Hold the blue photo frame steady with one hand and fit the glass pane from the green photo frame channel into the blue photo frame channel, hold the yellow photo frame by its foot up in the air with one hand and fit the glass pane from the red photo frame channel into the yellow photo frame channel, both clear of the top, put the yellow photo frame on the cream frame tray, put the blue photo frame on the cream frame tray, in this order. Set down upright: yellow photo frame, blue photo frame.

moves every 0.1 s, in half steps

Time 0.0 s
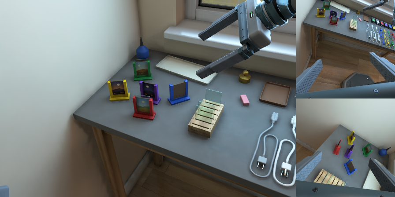C540 R525596401430565529517476596128e633608362 L437577294548567556587459474128e404587191

R500498497500500500472 L500498497500500500460
R500504500498506501500 L508508509501500502460
R497514505498514501500 L518522527507502505460
R493528514495524504500 L532544554509504508474
R490540519493532504500 L545560575513508512500
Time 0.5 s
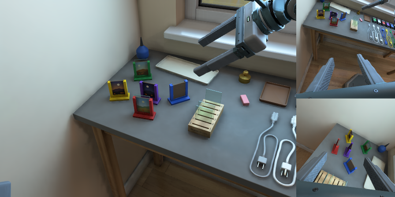C540 R524599403432565534526478594100e633609361 L440581299547567558588462471062e405589194

R488548523491540505500 L553572591516508513500
R488552526491544505500 L558576597517508514500
R488554526491546505500 L558580600519508516500
R488554523491546505500 L558578600519508516500
R488554523491544505500 L558580600519508516500
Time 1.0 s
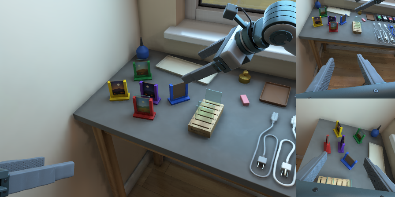C540 R521611409443566549555486582100e631611362 L452598321544565562589476462062e411600207

R488554523492544506500e480500517 L558580600519508516500
R489554525492544506500 L558580600519508516500
R491556523490546506500 L558578600519508516500
R490556522490546506500 L557578599519506516500
R490556522490546506500 L556576597519506516500
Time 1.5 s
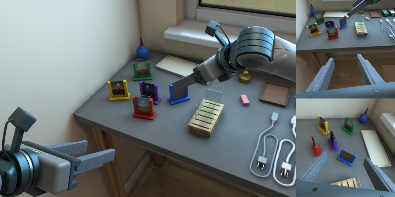C540 R519623414459568561579494561100e625612366 L464615342541561567588491454062e420611221

R490554522491544505500e452500533 L551568585516506513500
R491550521491542505500 L541554567512506511500
R493544516493536504500 L526534543509502508500
R495536512494530502500 L512516521
R497522505497520503500
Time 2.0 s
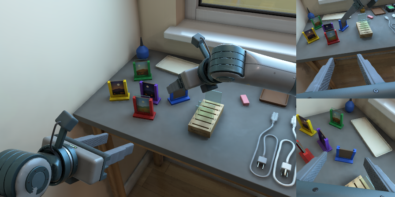C540 R517633419474570566593499537100e615614371 L471624354539559571587500451062e427617229

R498510501
L502498499500500500500
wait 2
R500498497
hold
L502498496
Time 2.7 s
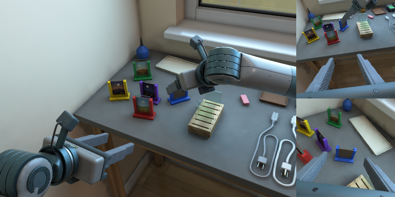C540 R517635419476570567594500534100e613615372 L471624354539559571587500451062e428617230

R502496496 L500496494
R500494494
L500496494
hold
hold
R500500500500500500486
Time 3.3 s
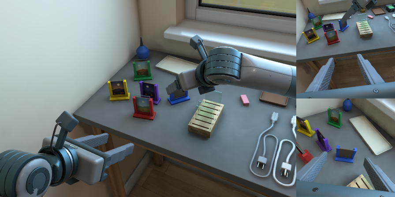C540 R517634419476570567594500534100e613615372 L471624354539559571587500451062e428617229

R498512513
R491526526
R487538540
R485544544500500500500
R487540540
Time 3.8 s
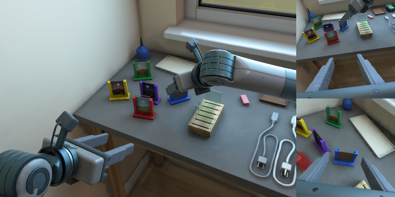C540 R515640425476571567594500534086e612617371 L471624354539559571587500451062e428617229

R489534530
R491522521
R495512512
R497504505
hold
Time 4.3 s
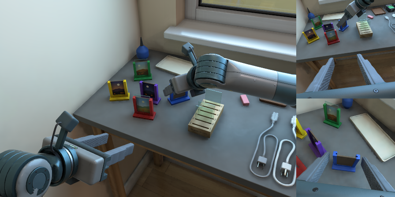C540 R513645430476571566594500534086e610619371 L471624354539559571587500451062e428617229

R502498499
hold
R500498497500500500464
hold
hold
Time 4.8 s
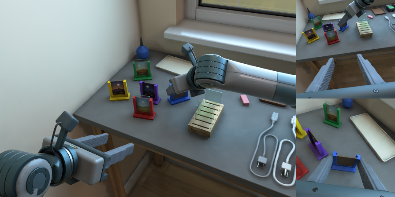C540 R513646430476571566594500534063e610619371 L471624354539559571587500451062e428617229

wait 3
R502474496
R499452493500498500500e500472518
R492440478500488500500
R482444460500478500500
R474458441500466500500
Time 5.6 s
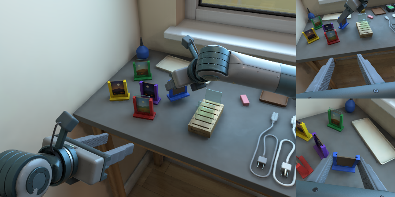C540 R512638427472571565592500539064e611614373 L471624354539559571587500451062e428617229

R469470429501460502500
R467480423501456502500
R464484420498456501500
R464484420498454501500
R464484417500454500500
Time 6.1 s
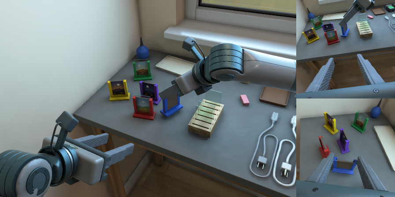C540 R505634412454571554576500565063e617610372 L471624354539559571587500451062e428617229

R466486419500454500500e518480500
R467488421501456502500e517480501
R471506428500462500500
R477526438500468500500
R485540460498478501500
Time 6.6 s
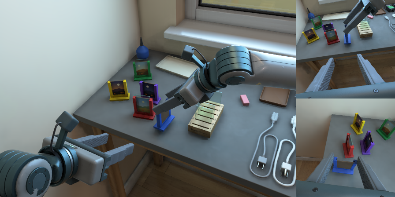C540 R498634396440571538554500584063e620608372 L471624354539559571587500451062e428618229

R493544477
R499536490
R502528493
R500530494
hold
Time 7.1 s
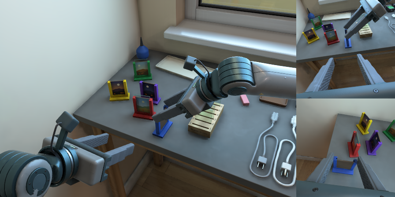C540 R497638394437568537549499587064e622612368 L471624353539559571587500451062e428617229

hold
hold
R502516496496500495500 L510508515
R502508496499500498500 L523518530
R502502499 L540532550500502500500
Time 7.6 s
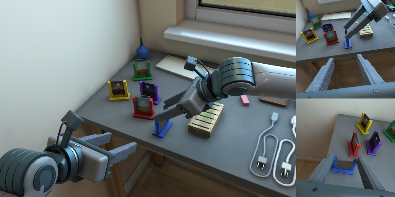C540 R497638394436568537549499587063e622612368 L473626357540559571587500451062e429618231

R502498499500500500500 L550538562
L555542569
R502498499500500500515 L555542566
L546534555500500500500
R505494496 L536526540
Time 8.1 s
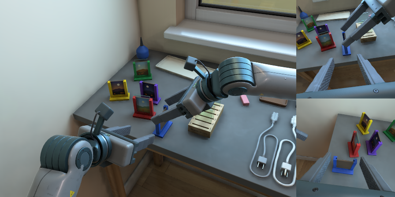C540 R497638394436568536549499587078e622613368 L483635370541559570587500450062e438620243

R517478489e513488497 L522514523
R531462481e525482492
R546444480500504500500e529480488
R548438488499510498500e520480496
R524450529496522498500e491468523
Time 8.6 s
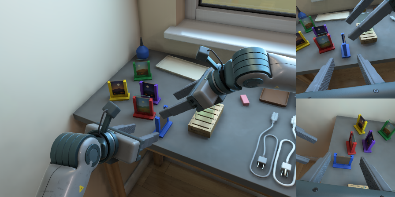C540 R504629392438568538552500585078e627610366 L485636372540559570587500450062e441620245

R494468570495534497506e458450556
R469484602493542495500
R461490612493544495500e426408586
R467490601495540497500e433412572
R474490584496534498500e440434553
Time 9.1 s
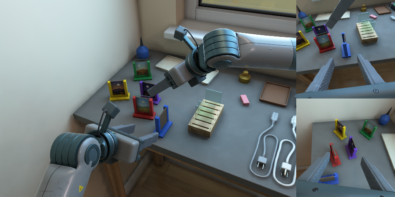C540 R498626412452572550574502567084e615596380 L485636373540559570587500450062e441620245

R480490572496528498500e444470536
R480492572496528498500e433512525
R475492579496530498500
R470494585495534497500
R465492595495538497500
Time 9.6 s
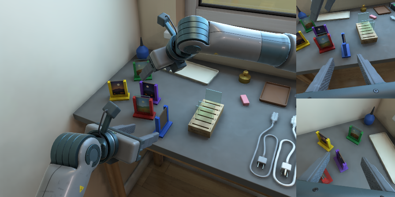C540 R494625428464575556586503551084e600597386 L485636373540559570587500450062e441620245

R460490602495542497500
R458490606495544497500
R460490607493546495500e357510513
R460490604495544494500e369476519
R463490599496542495500e385448521
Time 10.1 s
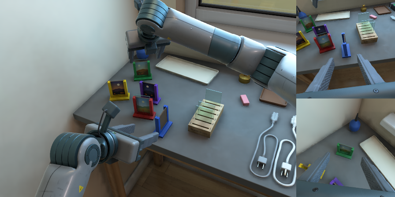C540 R485624452487579560598501519084e572602389 L485636373540559570587500450062e441620245

R472490584497536497500e406448516
R479490565499526498500e424460509
R490492537500516500500
hold
R500496503
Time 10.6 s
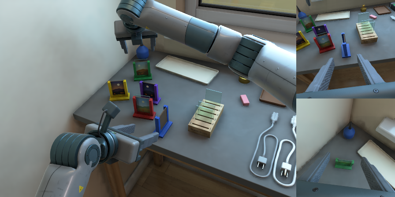C540 R481623463498580559600500504084e558595391 L485636373540559570587500450062e441620245

hold
hold
hold
R502522506502500499488 L509510514500500500474
R503544513 L519524529
R503558519 L530540545501498502500
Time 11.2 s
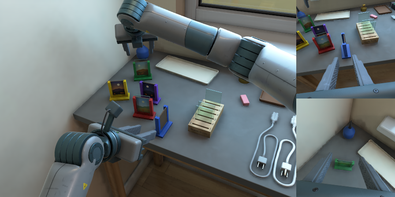C540 R481628465498580560600500504072e558596391 L487639375541559570587499450036e442620247

R501556517 L534546555e555512543
R500540513 L534546555
R501526507 L531544552
R501512502 L528536542
L522528536
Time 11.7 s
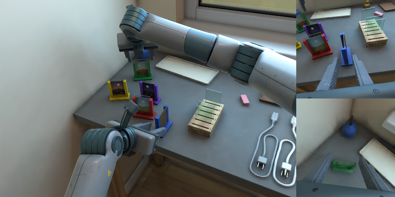C540 R482636468498580560600500504072e558599390 L493648387540559570587500451036e453622255

L515520524
L510512515
hold
L504500502
hold
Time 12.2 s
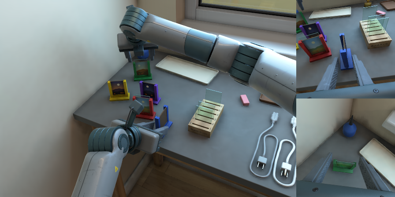C540 R482636468498580560600500504072e558599390 L495651390539559571587500451036e456622258

hold
hold
R500496497500500500465 L500498497500500500464
hold
hold
hold
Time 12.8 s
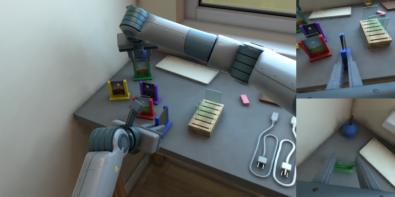C540 R482636468498580560600500504050e558599390 L495651390540559571587500451011e457622258

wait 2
R500472497
R502446496
R503418497
R503404495e489454512
R500396494e493442514
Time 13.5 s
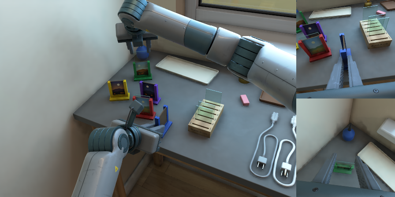C540 R482625468498580560600500504050e557594391 L495651390539559571587500451011e457622258

R502396487501498502500
R509410467501488502500
R512430440500478500500
R517456415500466500500
R521478398500460500500
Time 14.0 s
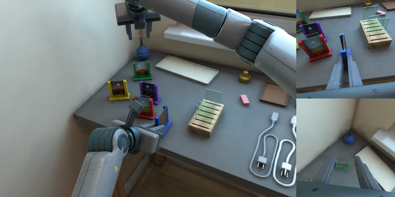C540 R483609462493579560599500511050e564586394 L495651390539559571587500451011e457622258

R522494390500456500500
R523500384499454498500
R521502383499452498500
R521502383497452500500
R523502381497452500500
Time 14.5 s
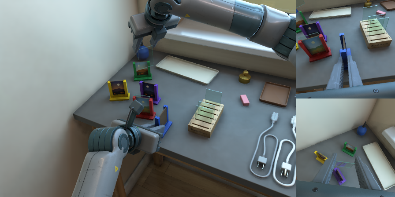C540 R487608437472579555589499545050e585583393 L495651390540559571587500451011e457622258

R523500381497452500500
R522500380497452500500
R522500380497452500500
R524500380497452500500
R523502381497454500500
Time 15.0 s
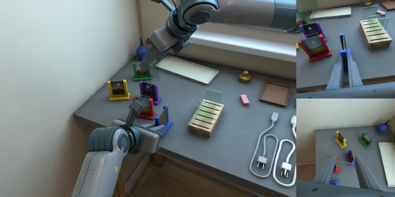C540 R492608413456579543569499572050e604573390 L495651390539559571587500451011e457622258

R522514390497458500500
R518526404499462498500
R513538434500474500500
R506542461498484501500
R503538482
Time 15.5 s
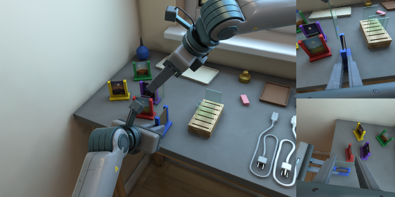C540 R495614396448579531550499586050e614561386 L495651390539559571587500451011e457622258

R501526492
R502514496
hold
hold
hold
hold
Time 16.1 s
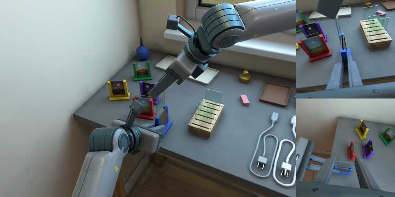C540 R495618395447579530549500587050e615561385 L495651390539559571587500451011e457622258

R502502499502500499500
R503506500500500497500
R502510499
R502510499
R502512496
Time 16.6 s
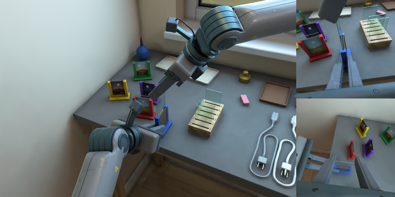C540 R496620396448580530549500587050e615561386 L495651390539559571587500451011e457622258

R502512496
R502510496
R500506497
hold
hold
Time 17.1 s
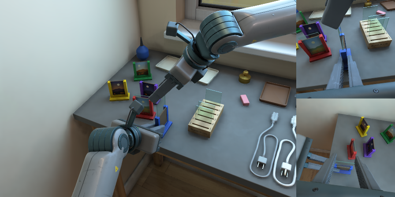C540 R496622396448580530549500587050e614562386 L495651390539559571587500451011e457622258

hold
R502514499
R502534499
R502550499
R502556499
R502552499
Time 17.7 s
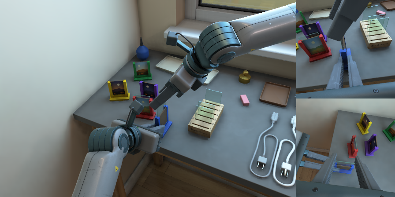C540 R496628396448580530549500587050e614563386 L495651390539559571587500451011e457622258

R502544499
R502532499
R502520499
hold
R502504499502500499515
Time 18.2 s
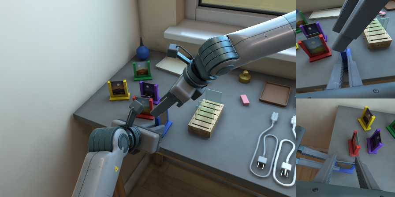C540 R496636396448580530549500587050e613565386 L495651390539559571587500451011e457622258

hold
hold
L500496497500500500500
R502494496
R508474491
R515450490
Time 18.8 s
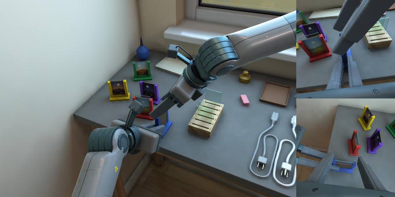C540 R496635396448580530549499587065e613565386 L495651390540559571587500451011e457622258

R514428498501494502500
R509424514501486504500 L502498496500500500515
R488444544501474507500
R467470572502464512505 L500496494
R452490592503458513500 L491486484
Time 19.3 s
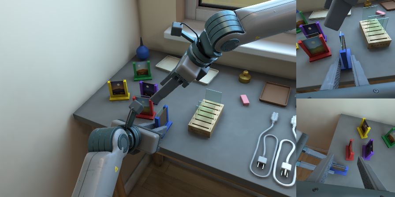C540 R496624401443579523538500593067e618556384 L495651390540559571587500451026e457622258

R449498598504456515500 L483472467
R449498595504456515500 L472456448
R451498591504458515500 L466444435
R458498577505464512500 L462436433502500499500
R468498558505472509500 L461428441502498499500
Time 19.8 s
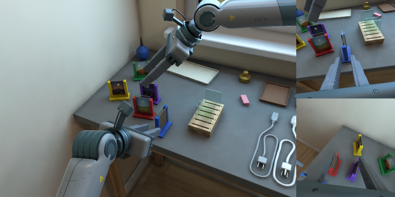C540 R486624420432573506511501599070e611568387 L490644382539559571587500451026e447622251

R482498534502482506500 L470418480505494496500
L478410527509490495540
L487414571513486494540
L486426598515482493540
L485454609516480494528
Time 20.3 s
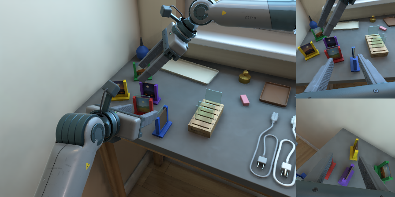C540 R483624426429571500500500600070e607574388 L485628384536554576590500457066e446616254

R500498497 L486478611516478494500
L488498594515480496500
L491508573512484495500
L494508542
hold
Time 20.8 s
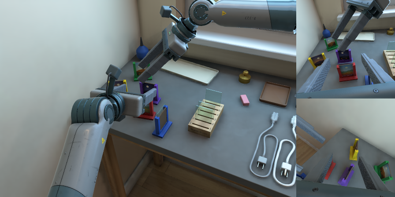C540 R483624426429571500500500600070e607574388 L482625405528545585595499469084e456612264

hold
hold
R500498497
hold
Le494488502
Le480474501
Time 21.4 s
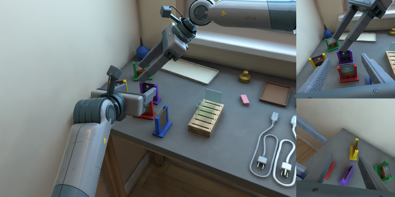C540 R483624426429571500500500600070e607574388 L482625406527544586595500470084e456612265

L500496497e470462502
Le467456501
Le469452503
L501506502500500500488e477452507
L505524512e499466514
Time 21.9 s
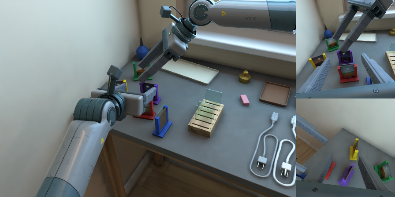C540 R483624426429571500500500600070e607574388 L482625406527544586595500470084e449604264

L508538522503500500500e522486523
L509544526
L509540524
L509528516
L505518509e523494518
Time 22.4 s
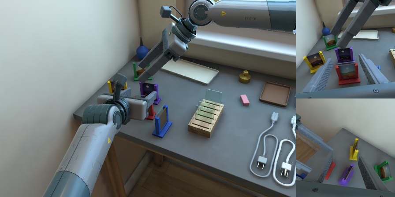C540 R483625426429571500500500600070e607574389 L483634412527543586595500470072e454603268

hold
hold
hold
hold
L502496496500500500465
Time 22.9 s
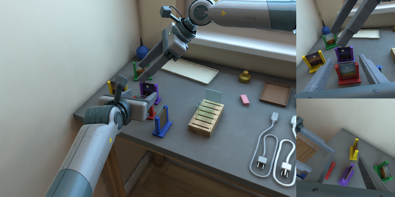C540 R483624426429571500500500600070e607574388 L483635413527543586595500470072e455602269

hold
hold
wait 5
L503496495
hold
hold
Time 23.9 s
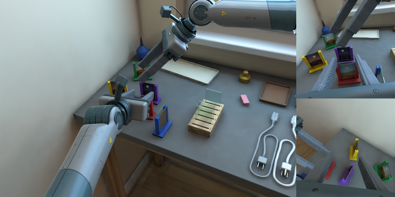C540 R483624426429571500500500600070e607573388 L483635412527543586595500470050e455602269

hold
R494512508 L502474496
R485528523 L500448494
R475546539 L500422494
R472556547503500500500 L500408494498500501500
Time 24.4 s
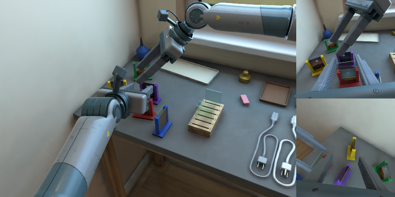C540 R480630430429571500500500600070e603578389 L483627412527543586595500470050e453599269

R472552544 L502400496
R479542534 L503402495
R487524519 L503416495
L503430495
R498500501 L500452494
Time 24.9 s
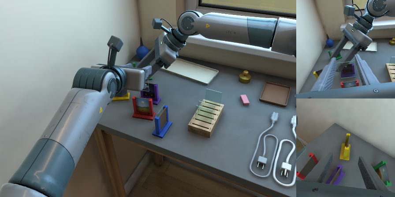C540 R476637436429571500500500600070e596587390 L483609412527544586595500470050e449588270

L500468494
hold
hold
hold
hold
R487512498500500500486
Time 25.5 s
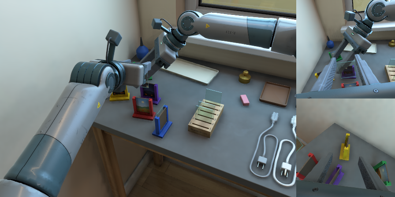C540 R476637436429571501500499600070e596587390 L483607412527544586595500470050e449586270

R471528496
R454546495498498501500
R446556495
R444556495
R446552495
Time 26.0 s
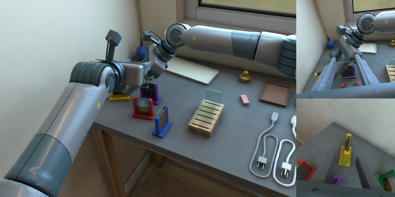C540 R466647436429570499499500600056e587595390 L483607412527544586595500470050e449586270

R455544496
R463534497 L502496496
R475522498
R483514499
R492506496
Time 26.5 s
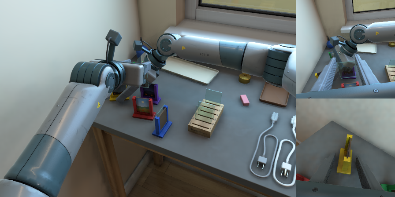C540 R460654436429570499499500600056e579601389 L483607412527544586595500470050e449586270

hold
hold
hold
R500498497500502500466
hold
hold
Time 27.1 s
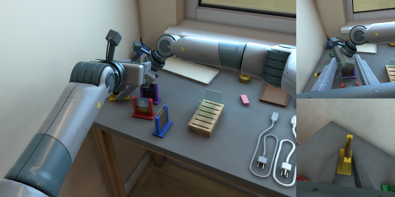C540 R459654436429570500500500600035e578601389 L483607412527544586595500470050e449586270

hold
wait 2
R502474496
R504448492 L499494496
R509422479502502499500 L485482492
R515410462500506497500 L466466484
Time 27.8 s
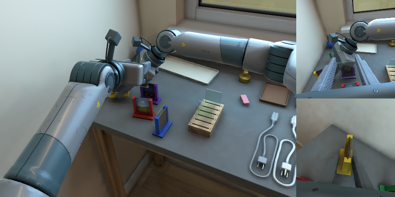C540 R460649435429571500500500600035e580598390 L483606412527544586595500470050e448586270

R523404441500510500500 L444448477
R528406421500514500500 L426432471500498500500
R535418405498518501500 L418420467
R539434394498520501500 L423412465500496500500
R541456387497520500500 L456412464500496500500
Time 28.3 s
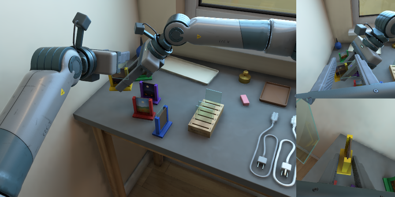C540 R466631420430571509512499599035e595585391 L468593407526544586596500471050e440579265

R541476387497520500500 L497420466500494500500
R537490404497518500500 L535456473500494500500
R529498426498514501500 L555494482
R517502455 L549524490
R508500478 L529536494
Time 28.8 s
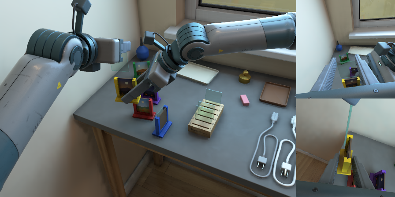C540 R473628402431571517524500597035e604578389 L473586402523544587597500475050e436574263

L512532495
L505522496
hold
hold
hold
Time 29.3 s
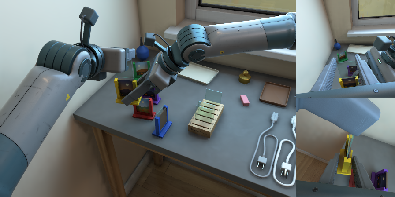C540 R473628401431571517524500597035e604578389 L474590402523544587597500474050e437577263

hold
R500498497 L500498497
L499502498502498499500
L497506497503496497500
L497508497
L497510497
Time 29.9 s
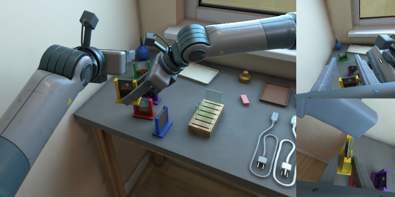C540 R473629401431571517524500597035e604578389 L474592402522543588597499476050e437579262

L499510498
L500512497
L500512497
L502510496
L500506497
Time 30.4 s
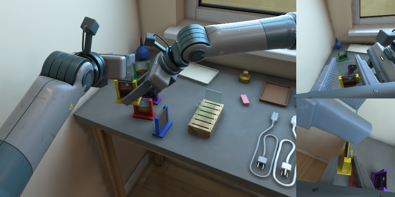C540 R473629401431571517524500597035e604578389 L473595403522543588597499476050e437581262

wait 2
L502498496
hold
L502498496
L502512496
L502530496
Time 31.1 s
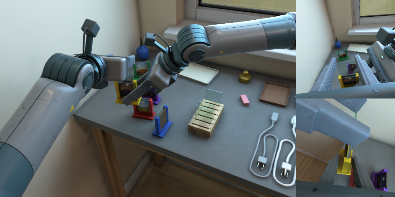C540 R473629401431571517524500597035e604578389 L473596403522543588597499476050e437582262

L502546499
L502552499
L503550497
L503544497
L502534496
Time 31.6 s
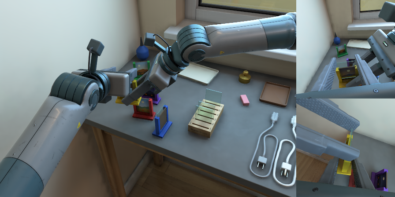C540 R473629401431571517524500597035e604578389 L473607403522543588597499476050e438588261

L502524496
L502512496
L502504496500500500515
hold
hold
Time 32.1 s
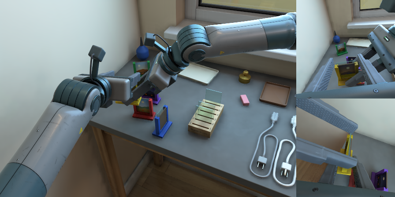C540 R473629401431571517524500597035e604578389 L474609403522543588597499476065e439590261

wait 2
L498482486
L495462470
L493448461
R503496497 L492448460
R517500511502508499500 L494458468
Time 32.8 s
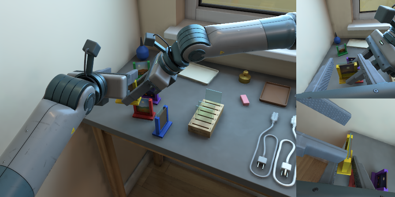C540 R473629401431571517524500597035e604578389 L472603398522543588597499476065e434588258

R538504533502516499500 L496470477
R564508561500526500500 L498482486
R587510581500534500500
R601512595500538500500
R607512598500542500500
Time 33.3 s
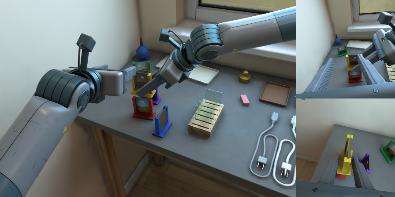C540 R486631414436571529541500591035e612567387 L472599395522543588597499476065e432586256

R609514602500544500500
R609512602502544499500
R610512603502544499500
R612514602502544499500
R614514601501544502500
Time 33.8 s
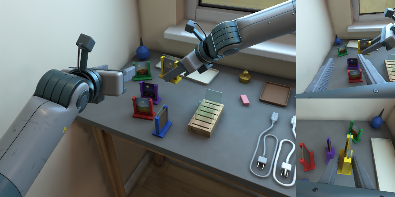C540 R506634434446571546565500576035e619552383 L472599395522543588597499476065e432586256

R614512601501544502500
R612512599500544500500
R612514599502544499500
R600524588502540499500
R587538576502534499500
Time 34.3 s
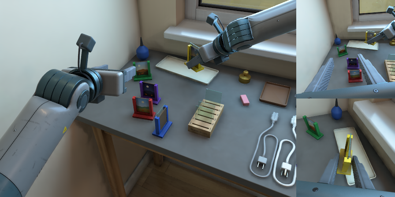C540 R532638457464570561587501550035e622549381 L472599395522543588597499476065e432586256

R561550551500524500500
R536554527
R516544510
R507530502
R503516497
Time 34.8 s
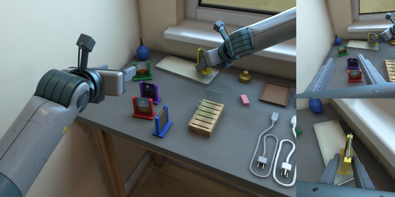C540 R540648464471571565591501540035e620554382 L472599395522543588597499476065e432586256

hold
hold
hold
R496508495501502502500
R492520494
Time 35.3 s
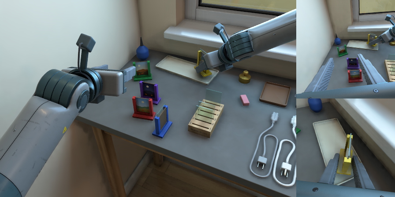C540 R540649464471570565592501540035e620555383 L472599395522543588597499476065e432586256

R492524494
R493520495500502500500
hold
R499502496500502500515
hold
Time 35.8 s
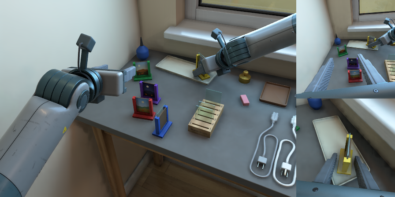C540 R538653464472570565592501539050e619558383 L472599395522543588597499476065e432586256

hold
hold
R502496496
R507480481
R516460463
R526438444
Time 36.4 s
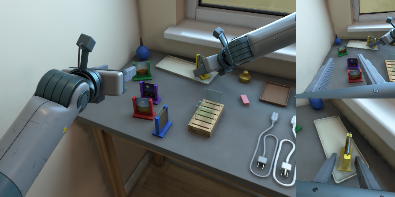C540 R540650461472570565592501539050e620556383 L472599396522543588597499476065e432586256

R529426429
R523426418500496500500
R508432410499490498500
R476450397496480495500
R449468386495470494540
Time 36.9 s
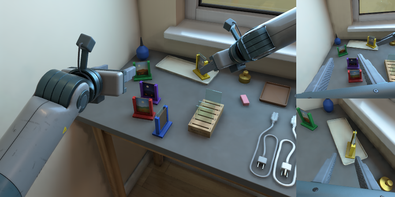C540 R541637443468571563589500545050e627540376 L472599395522543588597499476065e432586256

R427482379494464492540
R418486375492462494540
R417488374492460494517
R419486372492460494500
R419486372494460492500e476510518
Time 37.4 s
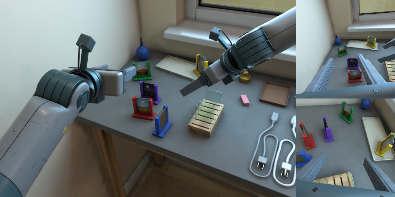C540 R526635420458575550576499565100e625538376 L472599395522543588597499476065e432586256

R420486374494460492500
R421488378494460492500
R425488383492462494500
R437490401493468495500
R454492424495476497500
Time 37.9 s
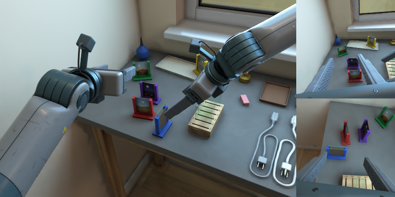C540 R508632394450580533554499584100e620545381 L472599395522543588597499476065e432586256

R473494452
hold
hold
hold
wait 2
R487514503500498500486
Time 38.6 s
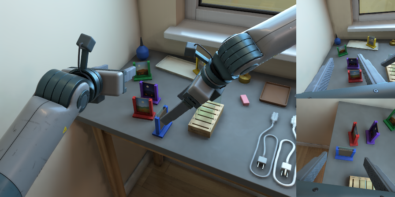C540 R506632390449581530550499586100e619549382 L472599395522543588597499476065e432586256

R476532509
R466550516498498501500
R461558519498498501500
R465552517
R471542512
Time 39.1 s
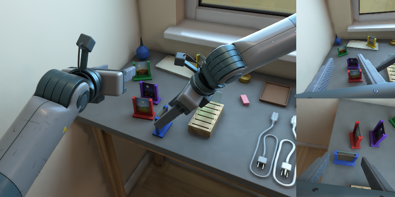C540 R499642393448581528549501587086e615563386 L472599395522543588597499476065e432586256

R482528507
R488518505
hold
hold
hold
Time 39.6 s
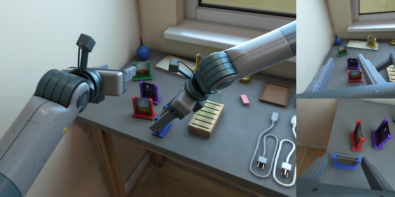C540 R496646395448581528549500587086e612569386 L472599395522543588597499476065e432586256

hold
R500498497500500500464
hold
hold
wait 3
R503472497502502499500
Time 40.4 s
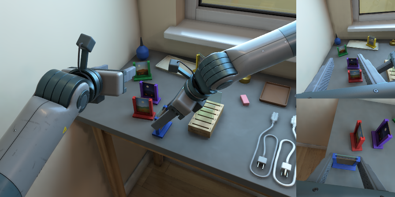C540 R496646395448581528549500587064e612569387 L472599395522543588597499476065e432586256

R505450503502504499500
R511432517502514499500
R521432532500524500500
R530442545500536500500
R535450557500542500500
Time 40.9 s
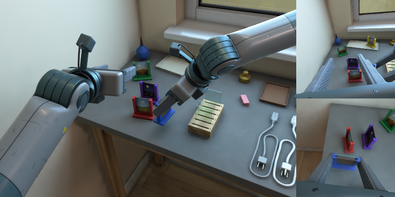C540 R499635399452581535559500581063e614564386 L472599395522543588597499476065e432586256

R537458560500546500500
R537460563502548499500
R536462564502548499500
R535466567502548499500
R535470573500548500500
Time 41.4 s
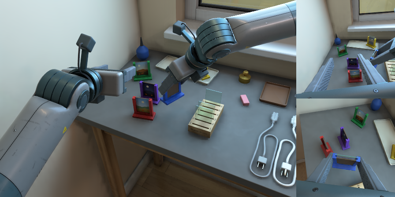C540 R507627413467581548582500557063e613564386 L472599395522543588597499476065e432586256

R535476578501548502500
R530482585503548500500
R526486593503548500500
R523494601502548499500
R521500608502548499500
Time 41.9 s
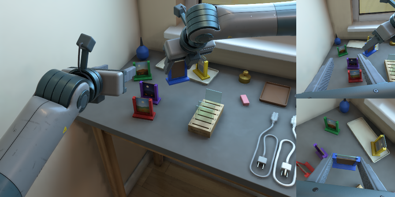C540 R512624429483581556596500528063e607574388 L472599395522543588597499476065e432586256

R517506614502546499500
R515510621502546499500
R512514626503546500500
R510516627503548500500
R509518628504548499500
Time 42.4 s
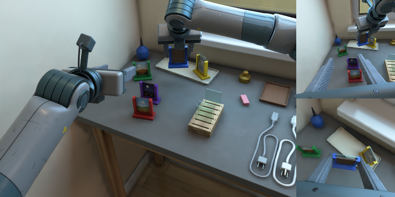C540 R516626455503582558600500495063e591588391 L472599395522543588597499476065e432586256

R508520624504546499500
R507534607503540497500e391516508
R506546584504530499500e413508505
R505550553504520499500
R503548529
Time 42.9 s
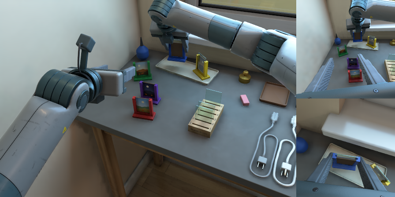C540 R517635479521581554593499464063e571593392 L472599395522543588597499476065e432586256

R502536512
R501526502
hold
hold
hold
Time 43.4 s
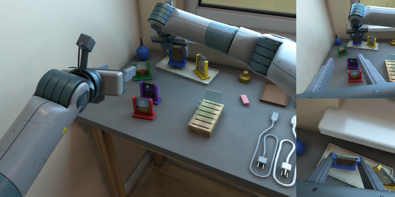C540 R517641481522581555593500463063e570595392 L472599395522543588597499476065e432586256

hold
R502510499
R503520500
R504524499498502501500
R504518499
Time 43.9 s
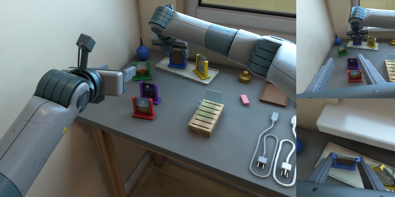C540 R518644481522581554593500462063e570596391 L472599395522543588597499476065e432586256

R503510497
R500502497500500500514
hold
R500498497
hold
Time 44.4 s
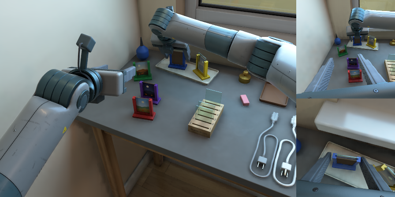C540 R518646481522581554593500462077e569596391 L472599395522543588597499476065e432586256

R500492494
R496474483
R490452469
R483428455e504474507
R482410447e506460510
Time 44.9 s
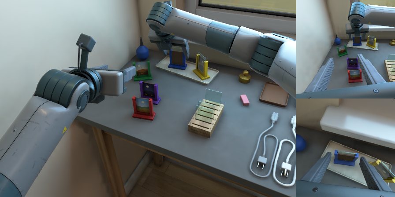C540 R516638476522581554593500462077e571595392 L472599395522543588597499476065e432586256

R484394453e500452513
R489386465e496442514
R495396478e492446512
R498414486e488454510
R501446492e491472505
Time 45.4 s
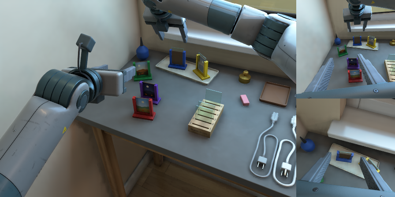C540 R514618471522581554593500462077e572584395 L472599395522543588597499476065e432586256

hold
hold
hold
hold
hold
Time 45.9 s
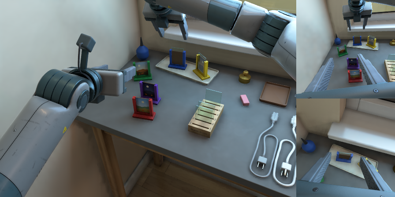C540 R514616471522581554593500462077e572582395 L472599395522543588597499476065e432586256

hold
hold
hold
hold
hold
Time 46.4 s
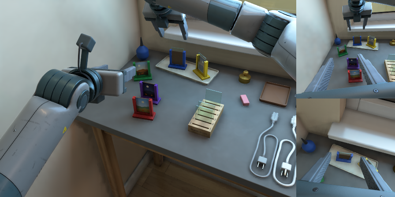C540 R514616471522581554593500462077e572582395 L472599395522543588597499476065e432586256

done
